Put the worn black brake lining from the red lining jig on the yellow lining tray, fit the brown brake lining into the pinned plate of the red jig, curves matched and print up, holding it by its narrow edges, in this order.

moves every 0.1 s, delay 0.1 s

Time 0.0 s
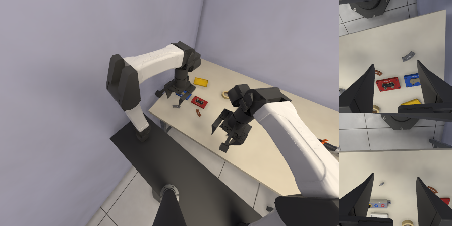C560 R556626284499600500426500567075 L506626336501600499427501568075

hold
L505502503500497499500
L514506508500492498491
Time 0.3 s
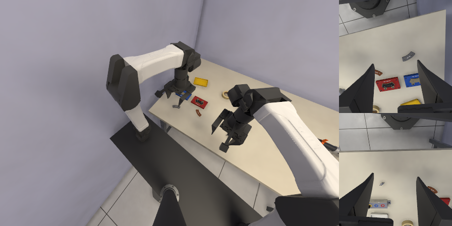C560 R556626284499600500426500567075 L506626336501600499427501568075

L525512515499482498500
L538520523499471497492
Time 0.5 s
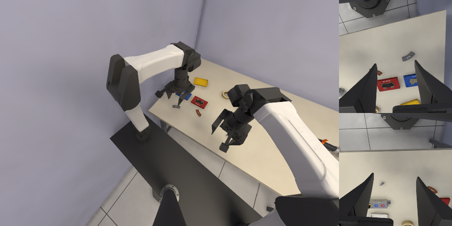C560 R556626284499600500426500567075 L506626337501600499425501566066

L549526531500460496500
L556530536501451495493
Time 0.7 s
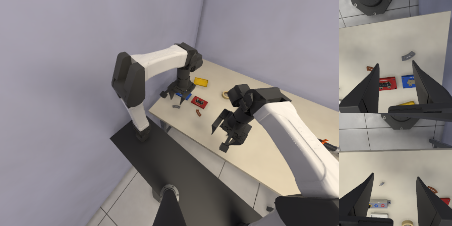C560 R556626284499600500426500567075 L511629339500600498418501558058

L561532539502446496500
L564534541503442496492
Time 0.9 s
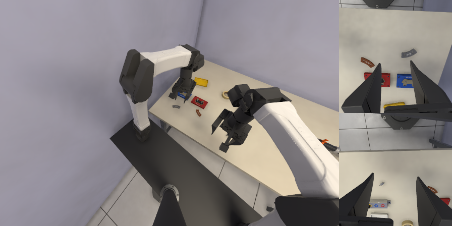C560 R556626284499600500426500567075 L517634344501600498408502540051

L566535541504441496500
L566536539504441496492
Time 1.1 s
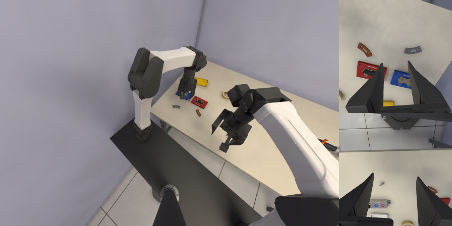C560 R556626284499600500426500567075 L525639349502600499401502517043

L565536538504440497500
L565535539504440497494
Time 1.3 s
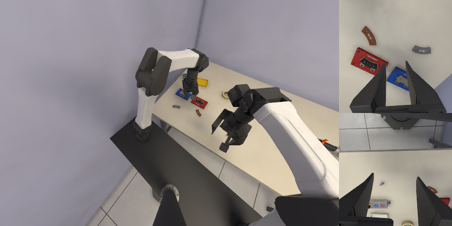C560 R556626284499600500426500567075 L534644353503600500400503491035

L563536537504442498500
L559538535504445498500
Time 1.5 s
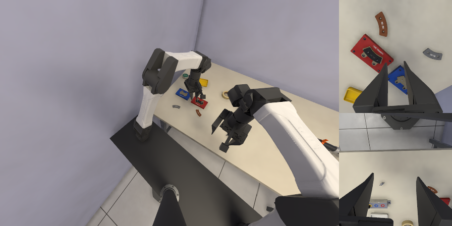C560 R556626284499600500426500567075 L542649358503600502406504466029

L547538529502453500500
L533538522501464502500
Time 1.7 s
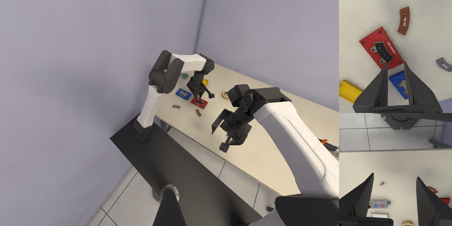C560 R556626284499600500426500567075 L551654362503600504416505445029

L520533516499475504500
L511526510499484504500
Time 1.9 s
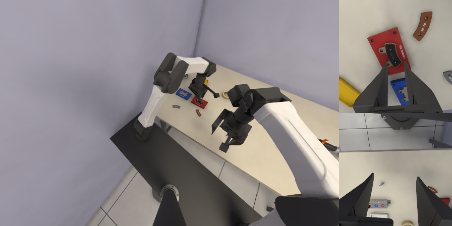C560 R556626284499600500426500567075 L555659365502600504426504432029

L505518506
hold
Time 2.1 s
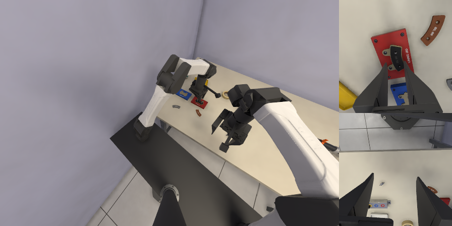C560 R556626284499600500426500567075 L557663366500600503432502427029

L501506501500497502500
hold
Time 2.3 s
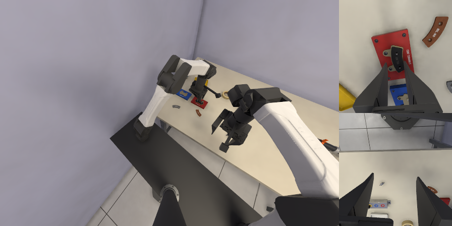C560 R556626284499600500426500567075 L557663367499600503433502426029

hold
L502509500499500502500
L504514499499501502500
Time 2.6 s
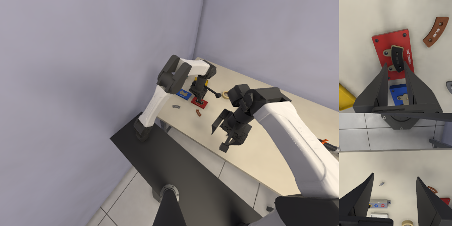C560 R556626284499600500426500567075 L557663367499600503434502425029

L504520498498501502500
L503523497498501503500
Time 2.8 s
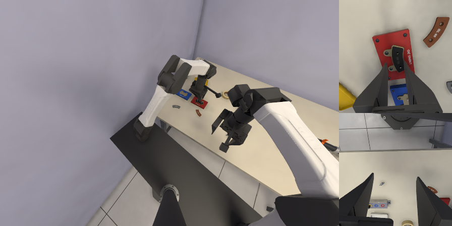C560 R556626284499600500426500567075 L557664367499600503434502425029

L503522497498501503500
L504518499
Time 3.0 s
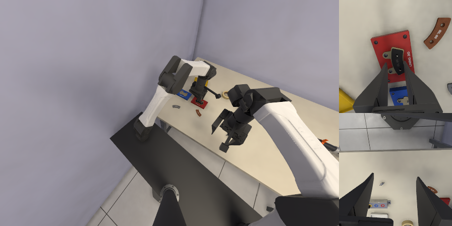C560 R556626284499600500426500567075 L557666366498600502433500425029

L501517497498501502500
L495519494497501504500
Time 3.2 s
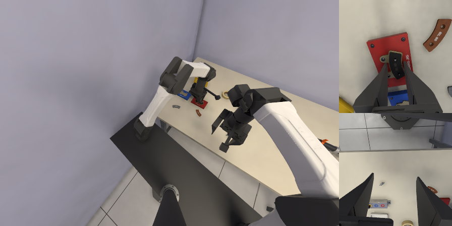C560 R556626284499600500426500567075 L557669366496600500433498426029

L493521493496501504500
hold
L493521493
hold
L493520492496501504487
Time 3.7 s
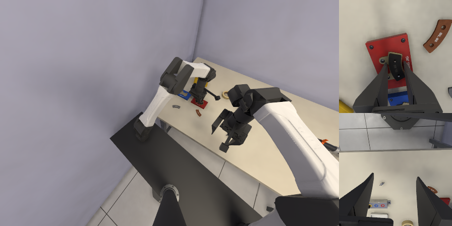C560 R556626284499600500426500567075 L557669366496600500433497426029

hold
hold
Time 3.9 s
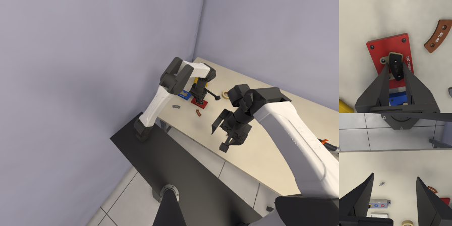C560 R556626284499600500426500567075 L557669366496600500433497426021

hold
L493520492497501505494
L497508496498501502500
L503488501501501499500
L505477503503501497500
L506470504
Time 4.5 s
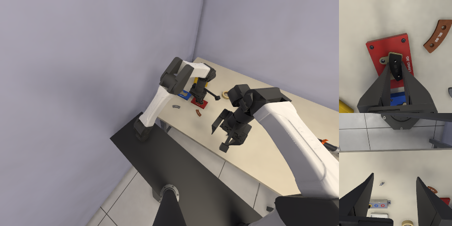C560 R556626284499600500426500567075 L557669366496600500433497426021

L506469512505499496500
L507471524507496495500
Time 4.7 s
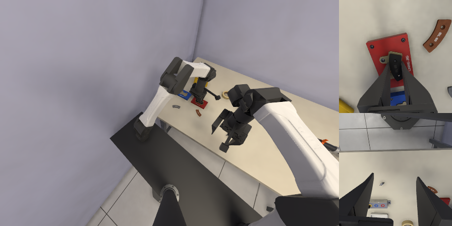C560 R556626284499600500426500567075 L557668366496600500433497426021

L509479542511493493500
L511488561515490492500
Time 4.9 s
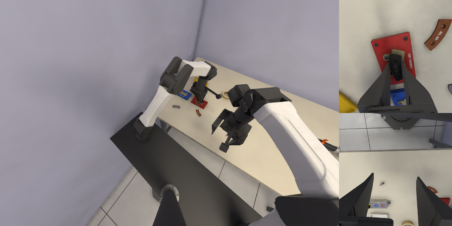C560 R556626284499600500426500567075 L558665368498600502434500425021

L511495579519486490500
L512501592522484489500
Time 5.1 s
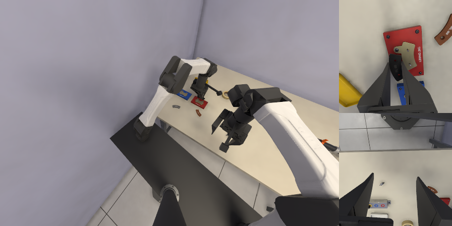C560 R556626284499600500426500567075 L559662375502600507437507423021

L514507596524484489500
L516509595525484489500
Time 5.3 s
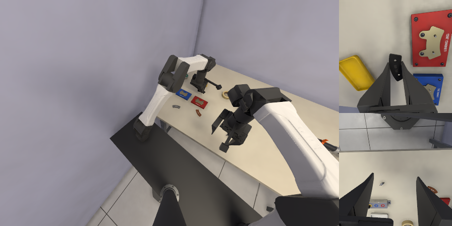C560 R556626284499600500426500567075 L561660387507598518443519420021

L518508590525485490500
L519505584525486490500
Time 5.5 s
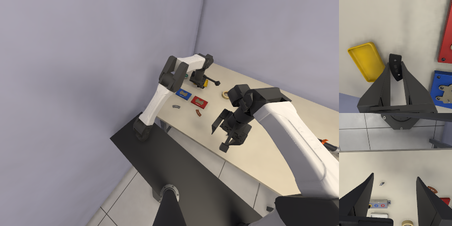C560 R556626284499600500426500567075 L563662400510595529450529418021

L516507570521488492500
L511511552516490494500
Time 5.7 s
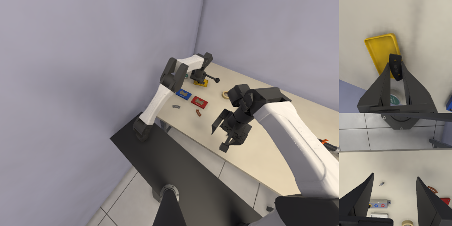C560 R556626284499600500426500567075 L566662411512591540457541420021

L506513534511493497500
hold
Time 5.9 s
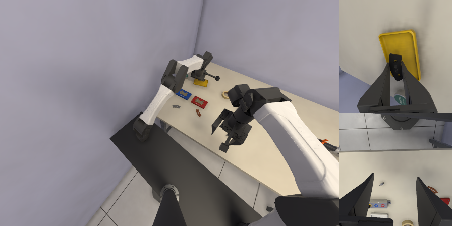C560 R556626284499600500426500567075 L567663418514587547461548421021

hold
hold
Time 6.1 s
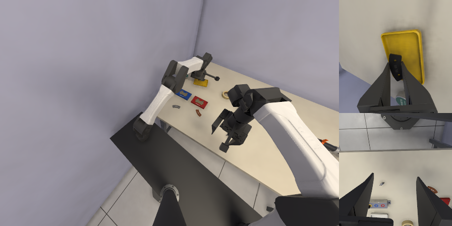C560 R556626284499600500426500567075 L568664420513586549462550422021

L500506508
L498514503500498501500
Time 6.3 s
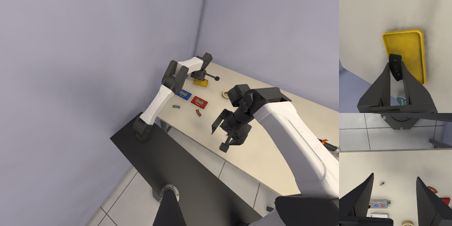C560 R556626284499600500426500567075 L568664420513586550463551422021

L495522499498498502500
L495528498498499503500
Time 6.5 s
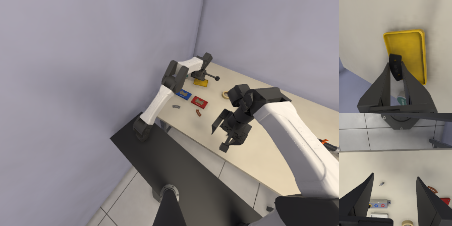C560 R556626284499600500426500567075 L568664421513586550463551422021

L496533498
L497536498498500503500
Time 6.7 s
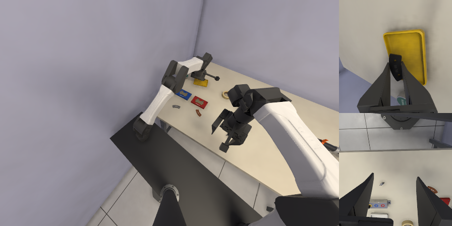C560 R556626284499600500426500567075 L568664420513586550463551422021

L497537498
L498533498499500503500
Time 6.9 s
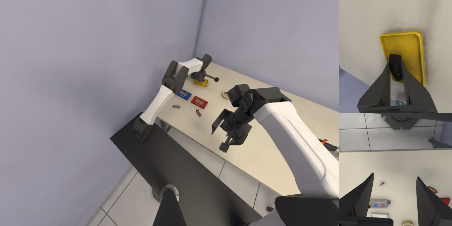C560 R556626284499600500426500567075 L568667420513586550463550422021

L498528498500500502510
L498522500500500502505
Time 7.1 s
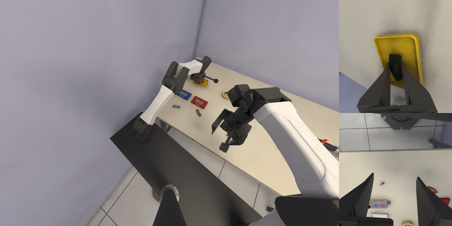C560 R556626284499600500426500567075 L568670420512586549462550422021

hold
hold
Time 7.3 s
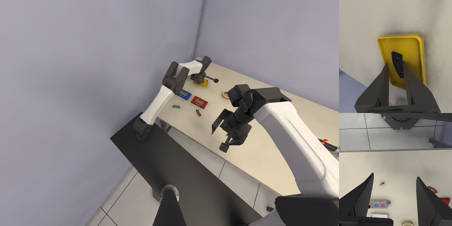C560 R556626284499600500426500567075 L569670421513585551463552423026

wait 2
L499492500500501501500
L502468502502502499500
L501463490500505500500
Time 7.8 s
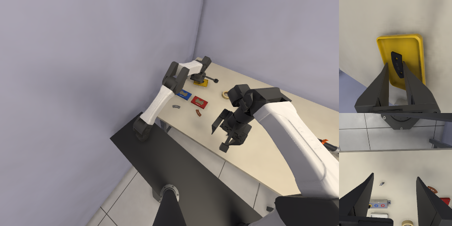C560 R556626284499600500426500567075 L569670421513585551463552423026

L498463475497509502503
L495464459496515504500
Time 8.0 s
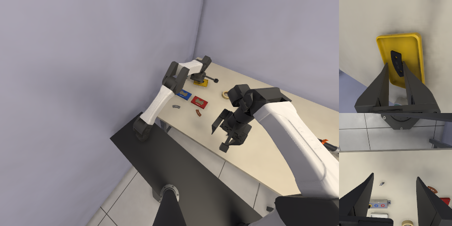C560 R556626284499600500426500567075 L568668420513585550462551423026

L492469444495520505500
L490477430494526508500
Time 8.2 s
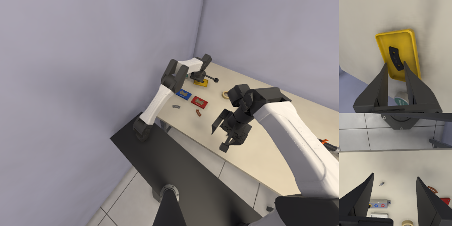C560 R556626284499600500426500567075 L567664416514587548457549424029

L489484422494529510500
L486490416493531512500
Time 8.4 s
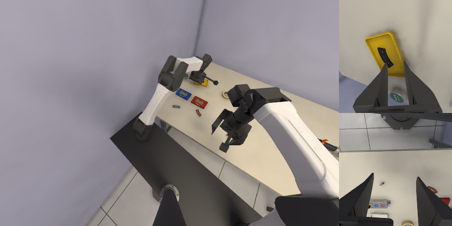C560 R556626284499600500426500567075 L564662406514589543447543427029

L481492414493532514504
L478492415495532516500
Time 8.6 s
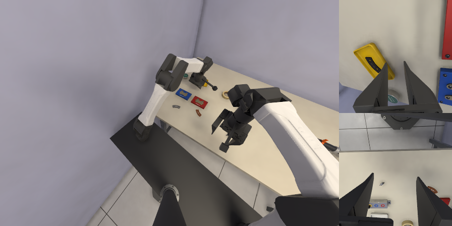C560 R556626284499600500426500567075 L562662393514592537435536433029

L475491417497532517506
L475490419499531517500
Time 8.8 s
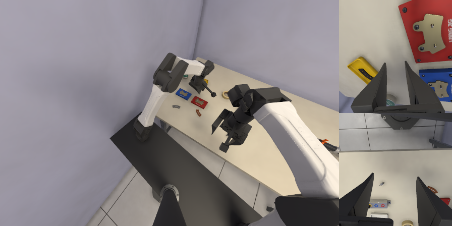C560 R556626284499600500426500567075 L559662381512594532423529443035

L475491423500531518500
L476495431501528517500
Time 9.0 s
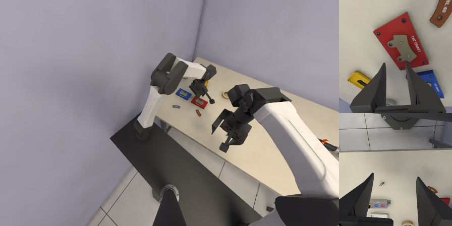C560 R556626284499600500426500567075 L556662368509595529414522454035

L478501442501525516500
L482512460500518515500
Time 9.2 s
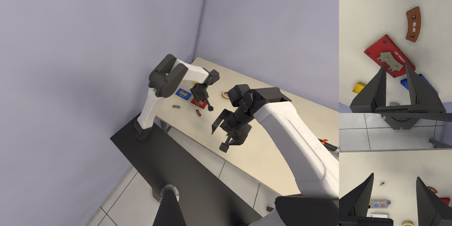C560 R556626284499600500426500567075 L553661358506596528407515467035

L488520477499513514500
L494520491
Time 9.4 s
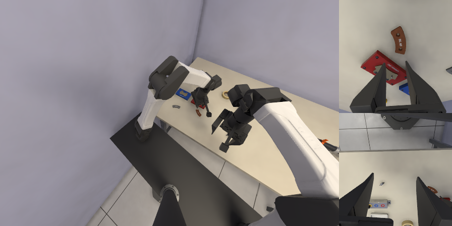C560 R556626284499600500426500567075 L551663351502596527403509476035

L495521498500504508500
L496517501
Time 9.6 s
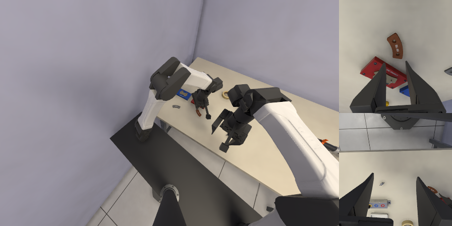C560 R556626284499600500426500567075 L551665349499596526402505479035

L498509502500501504500
hold
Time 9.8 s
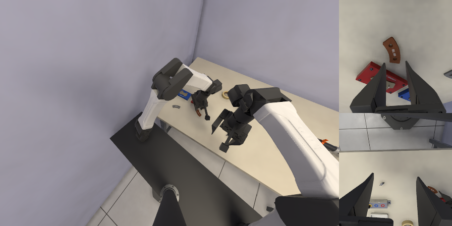C560 R556626284499600500426500567075 L550668349497597526402502480035

hold
L503509502500501502500
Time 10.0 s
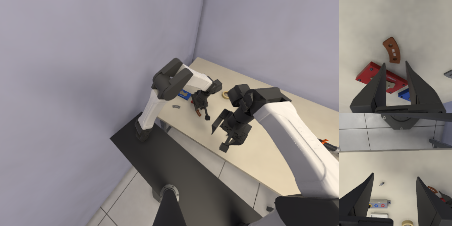C560 R556626284499600500426500567075 L550668349497597526402502480035

L505515501499501502500
L505519500498501503500
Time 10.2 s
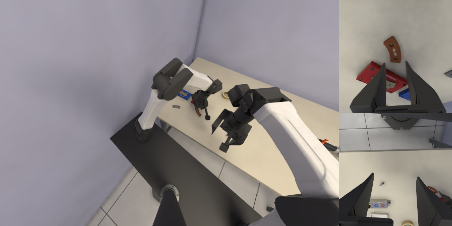C560 R556626284499600500426500567075 L550668349497597526402502480035

L505520500
L505516500499501502500
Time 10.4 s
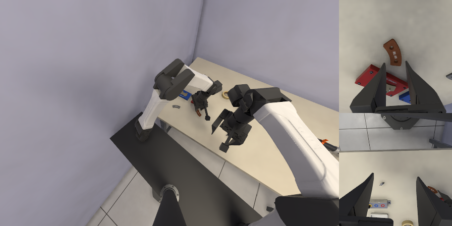C560 R556626284499600500426500567075 L551670349495597525402500480035

L504512500499501502500
L498512497499501503500
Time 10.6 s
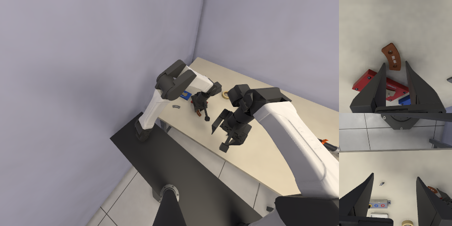C560 R556626284499600500426500567075 L550672349494597524402498480035

L491516493498501505500
L489517492497501505500
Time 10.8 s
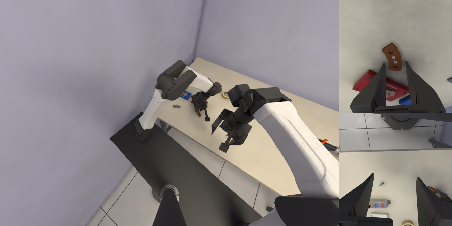C560 R556626284499600500426500567075 L550673349493597524402498480035

hold
hold
L490517492497501505481
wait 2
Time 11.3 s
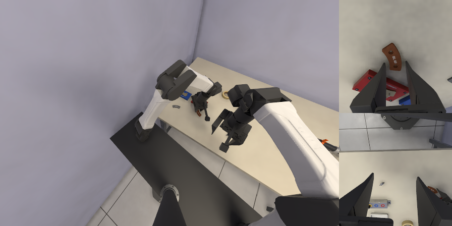C560 R556626284499600500426500567075 L551673349494597524402499480027

L488516492
L494505495498501503500
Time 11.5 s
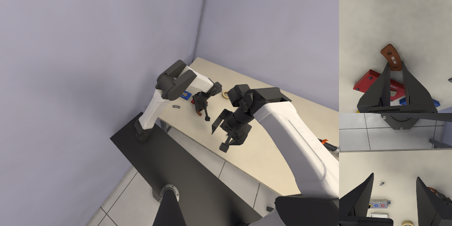C560 R556626284499600500426500567075 L551673349494597524402499480021

L503486501501502499494
L508470506501504497500
L508458509501509497500
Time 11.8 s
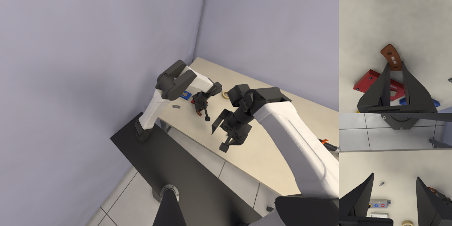C560 R556626284499600500426500567075 L551672349494597524402499480021

L511451513502517495500
L513452515503528494500
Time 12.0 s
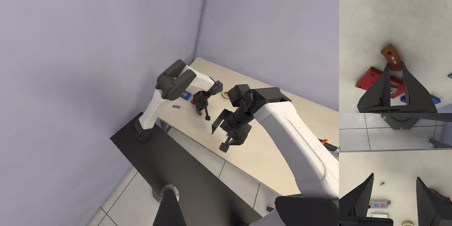C560 R556626284499600500426500567075 L551669350494597524402499483021

L510466514502538497500
L505488512500546501500
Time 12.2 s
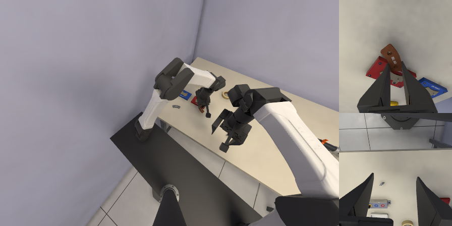C560 R556626284499600500426500567075 L554663352500597526400502493021

L503501510500552504500
L503506510500555504500
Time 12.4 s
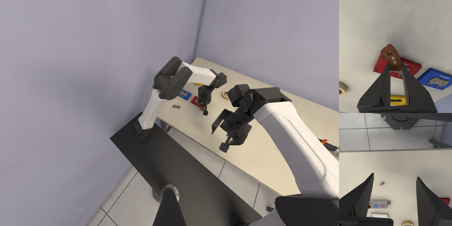C560 R556626284499600500426500567075 L554660353505596526401501512021

L506506512501557503500
L508504514501558502500
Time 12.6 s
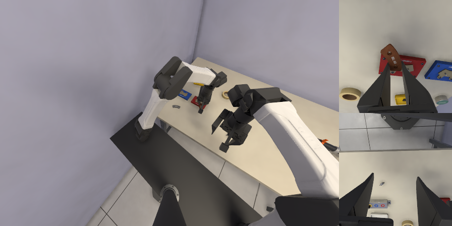C560 R556626284499600500426500567075 L554661354508597524406499535021

L510501516502558500500
L510500516502558499500
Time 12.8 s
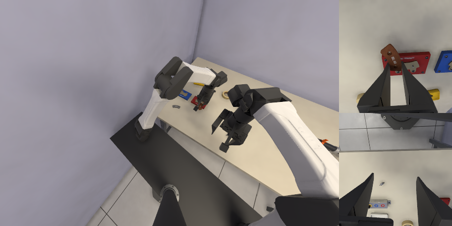C560 R556626284499600500426500567075 L554661355513597522418498557021

L509500514501558499500
L505501512500558501500
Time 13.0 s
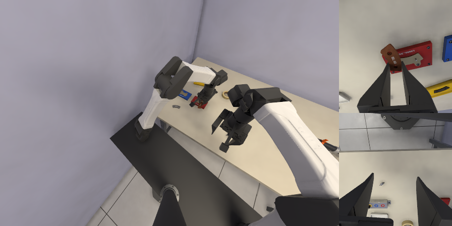C560 R556626284499600500426500567075 L555660357518597519435497576021

L504502510500558501500
L503502510500558501500
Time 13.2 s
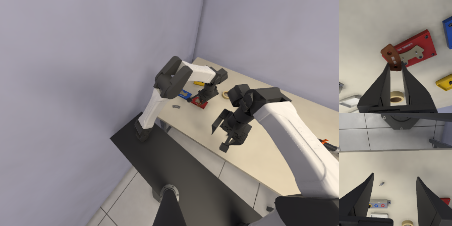C560 R556626284499600500426500567075 L556660359522596515455497589021

L502502509500558501500
L503502509500558500500
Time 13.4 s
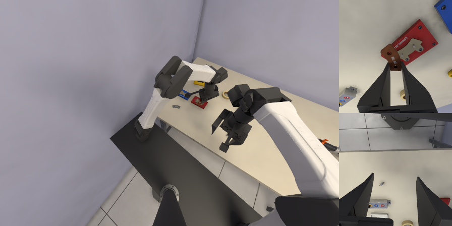C560 R556626284499600500426500567075 L556659360525596510478496598021

L504502509500558499500
L504502509499558499500
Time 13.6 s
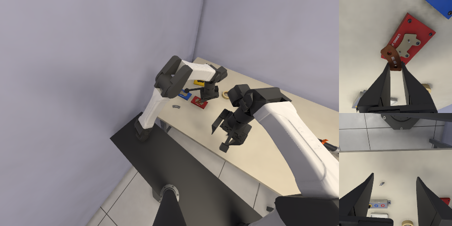C560 R556626284499600500426500567075 L557659362527596504503495600021

L504505508499556499500
L503509507498551500500
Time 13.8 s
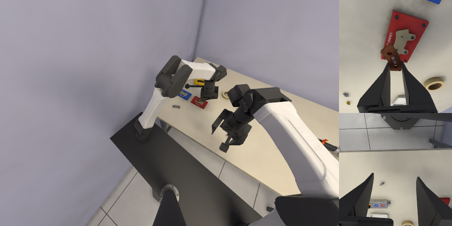C560 R556626284499600500426500567075 L558658363528596498528494596021

L501515504497543501500
L500522501495533503500
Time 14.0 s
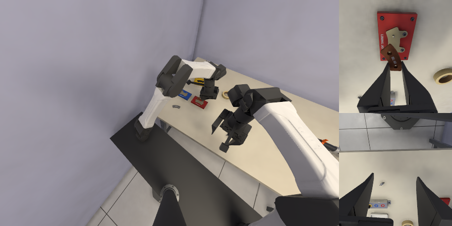C560 R556626284499600500426500567075 L558658365527596493548493587021

L499524498
L499523497495514503500
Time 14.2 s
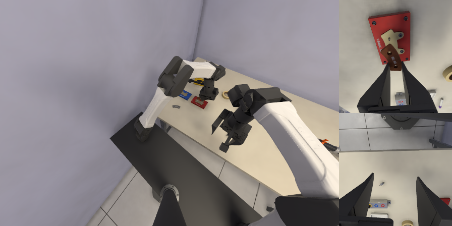C560 R556626284499600500426500567075 L559661366525596488561495579021

L499518497
hold
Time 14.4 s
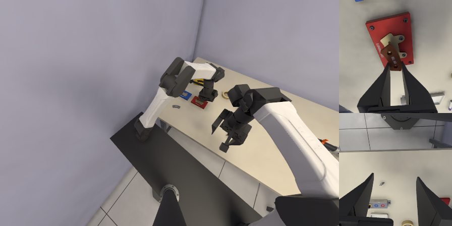C560 R556626284499600500426500567075 L558664365522596484566497575021

hold
hold
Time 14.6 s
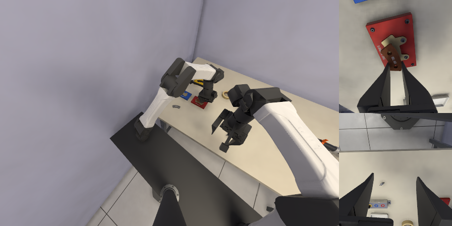C560 R556626284499600500426500567075 L558665365521596483567498574021

hold
L496510500498504502500
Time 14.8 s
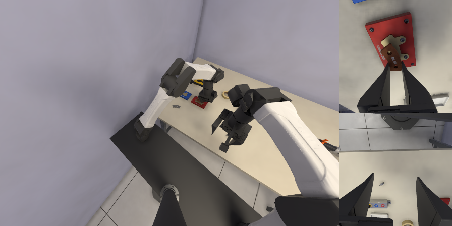C560 R556626284499600500426500567075 L558665365521596483567498574021

L493516500499506503500
L491518499499508503500
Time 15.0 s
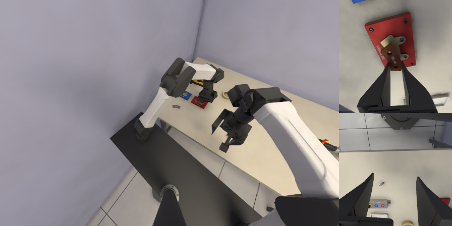C560 R556626284499600500426500567075 L558665365521596483568498573021

L491518499499507503500
hold
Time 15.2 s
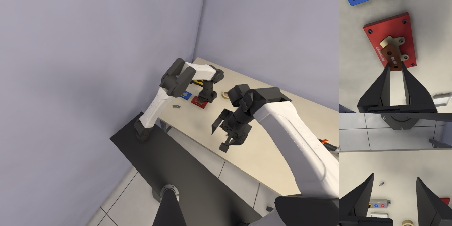C560 R556626284499600500426500567075 L558666365520596483571498571021

hold
hold
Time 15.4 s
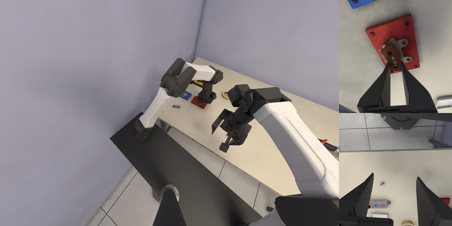C560 R556626284499600500426500567075 L557667364519596482572499569021

L496511501
hold
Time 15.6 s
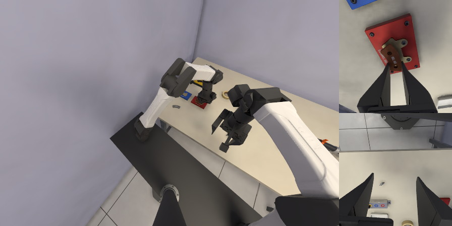C560 R556626284499600500426500567075 L557667364519596482573499569021

L496511501499501502500
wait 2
L497511499
L497512498498500502500
L497513498
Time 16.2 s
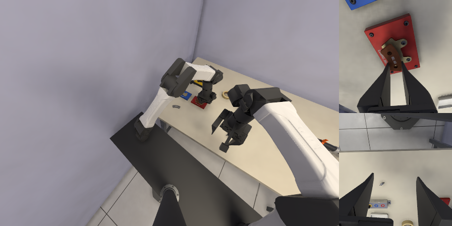C560 R556626284499600500426500567075 L557667364519596482573498568021

L498513499
L500511504500499501500
L503509510502499500500
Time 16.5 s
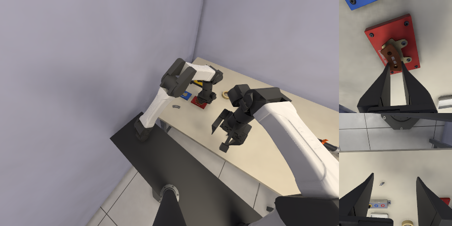C560 R556626284499600500426500567075 L557667364519596482573499568021

L504509512503500500500
L504509514
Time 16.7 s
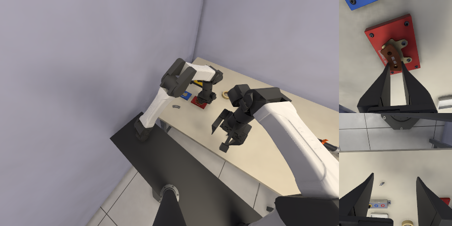C560 R556626284499600500426500567075 L557667364519597482573499568021

L504510513
L502510510
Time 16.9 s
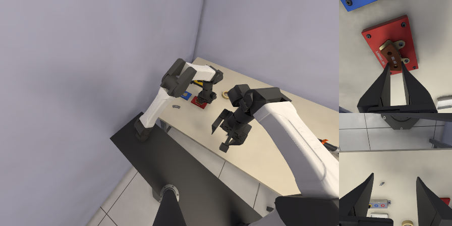C560 R556626284499600500426500567075 L558667365519597483573498568021

L500512502499500501500
L499516494497500502500
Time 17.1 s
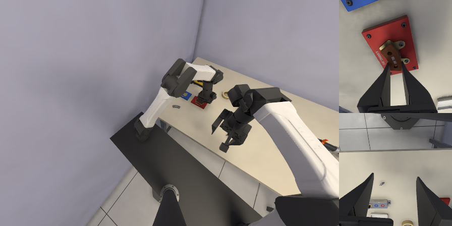C560 R556626284499600500426500567075 L558667365519597482573499568021

L495521489495500504500
L492525486494500506500
L491526487
L491524488
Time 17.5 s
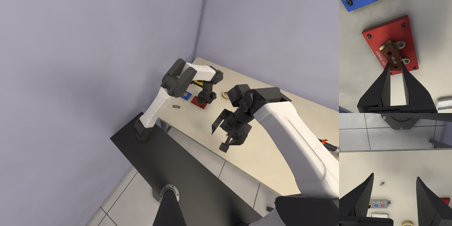C560 R556626284499600500426500567075 L558668365518597481573499568021

L491521489494499505500
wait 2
L491521489494499505510
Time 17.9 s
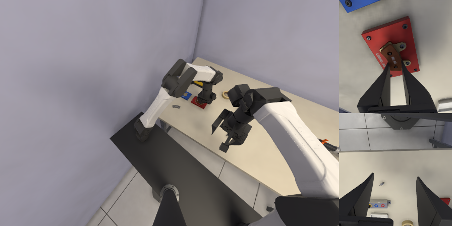C560 R556626284499600500426500567075 L558669364518597481573500568021

L491521488494499505507
hold
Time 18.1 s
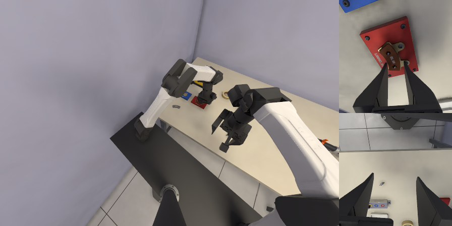C560 R556626284499600500426500567075 L558669365519597482573499568031

hold
L491517488494500505500
L497499493497500502500
L503479498500500498503
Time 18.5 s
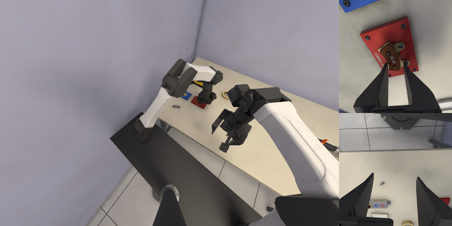C560 R556626284499600500426500567075 L558669365518597482573499568028

L500462496500500497500
L494447492500500497506
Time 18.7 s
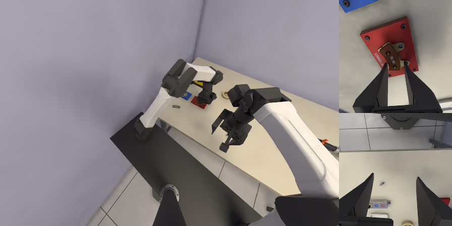C560 R556626284499600500426500567075 L558668365518597481573499568031

L483435484500500497500
L472429477500500498506
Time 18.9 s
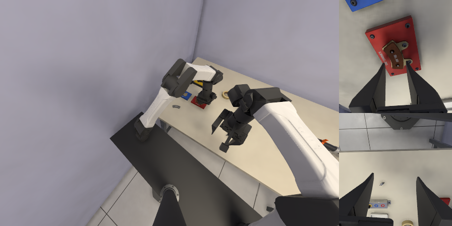C560 R556626284499600500426500567075 L557666364517597480573501568037

L464433471
L459446467497500502500
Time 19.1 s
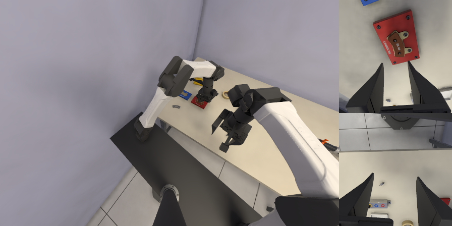C560 R556626284499600500426500567075 L555656363520596482573497568043

L465462470
L474475476
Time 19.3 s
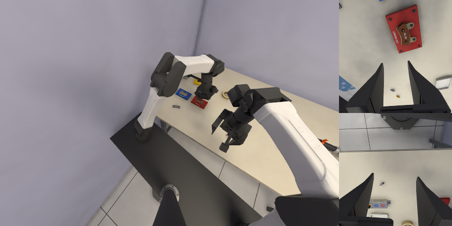C560 R556626284499600500426500567075 L550646359521596483573496568043

L483486483
L490492488498500501503
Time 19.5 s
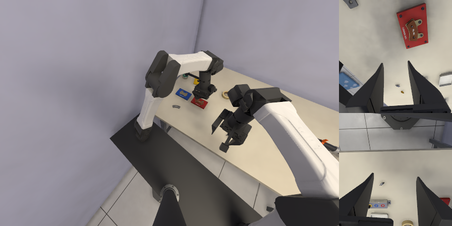C560 R556626284499600500426500567075 L545642356520596482573498568043

hold
hold
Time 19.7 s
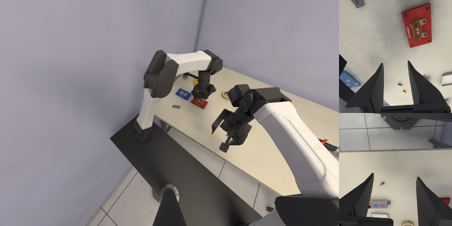C560 R556626284499600500426500567075 L544641355518597481573499568046

hold
hold
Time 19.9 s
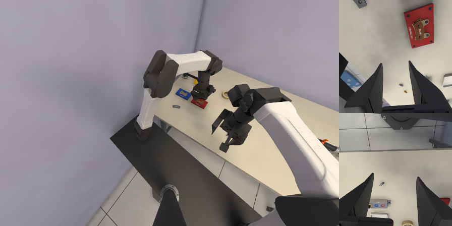C560 R556626284499600500426500567075 L543641354517597481573500568046

hold
hold
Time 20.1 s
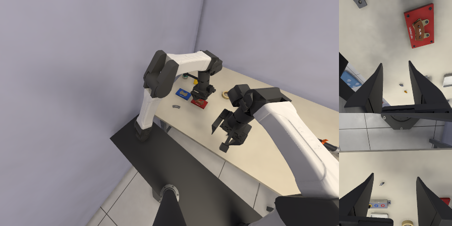C560 R556626284499600500426500567075 L543641354518597481573500568046

hold
hold
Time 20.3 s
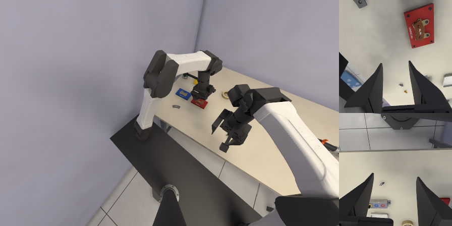C560 R556626284499600500426500567075 L543641354518597481573500568046

hold
hold
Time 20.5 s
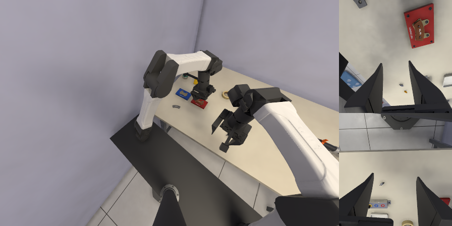C560 R556626284499600500426500567075 L543641354518597481573500568046

hold
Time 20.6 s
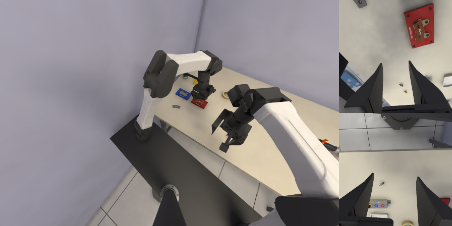C560 R556626284499600500426500567075 L543641354518597481573500568046

hold
hold
hold
hold
hold
hold
hold
hold
hold
hold
hold
hold
hold
hold
hold
hold
hold
hold
hold
hold
hold
hold
hold
hold
hold
hold
L499493495499499499500
hold
hold
hold
L500493495
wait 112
done
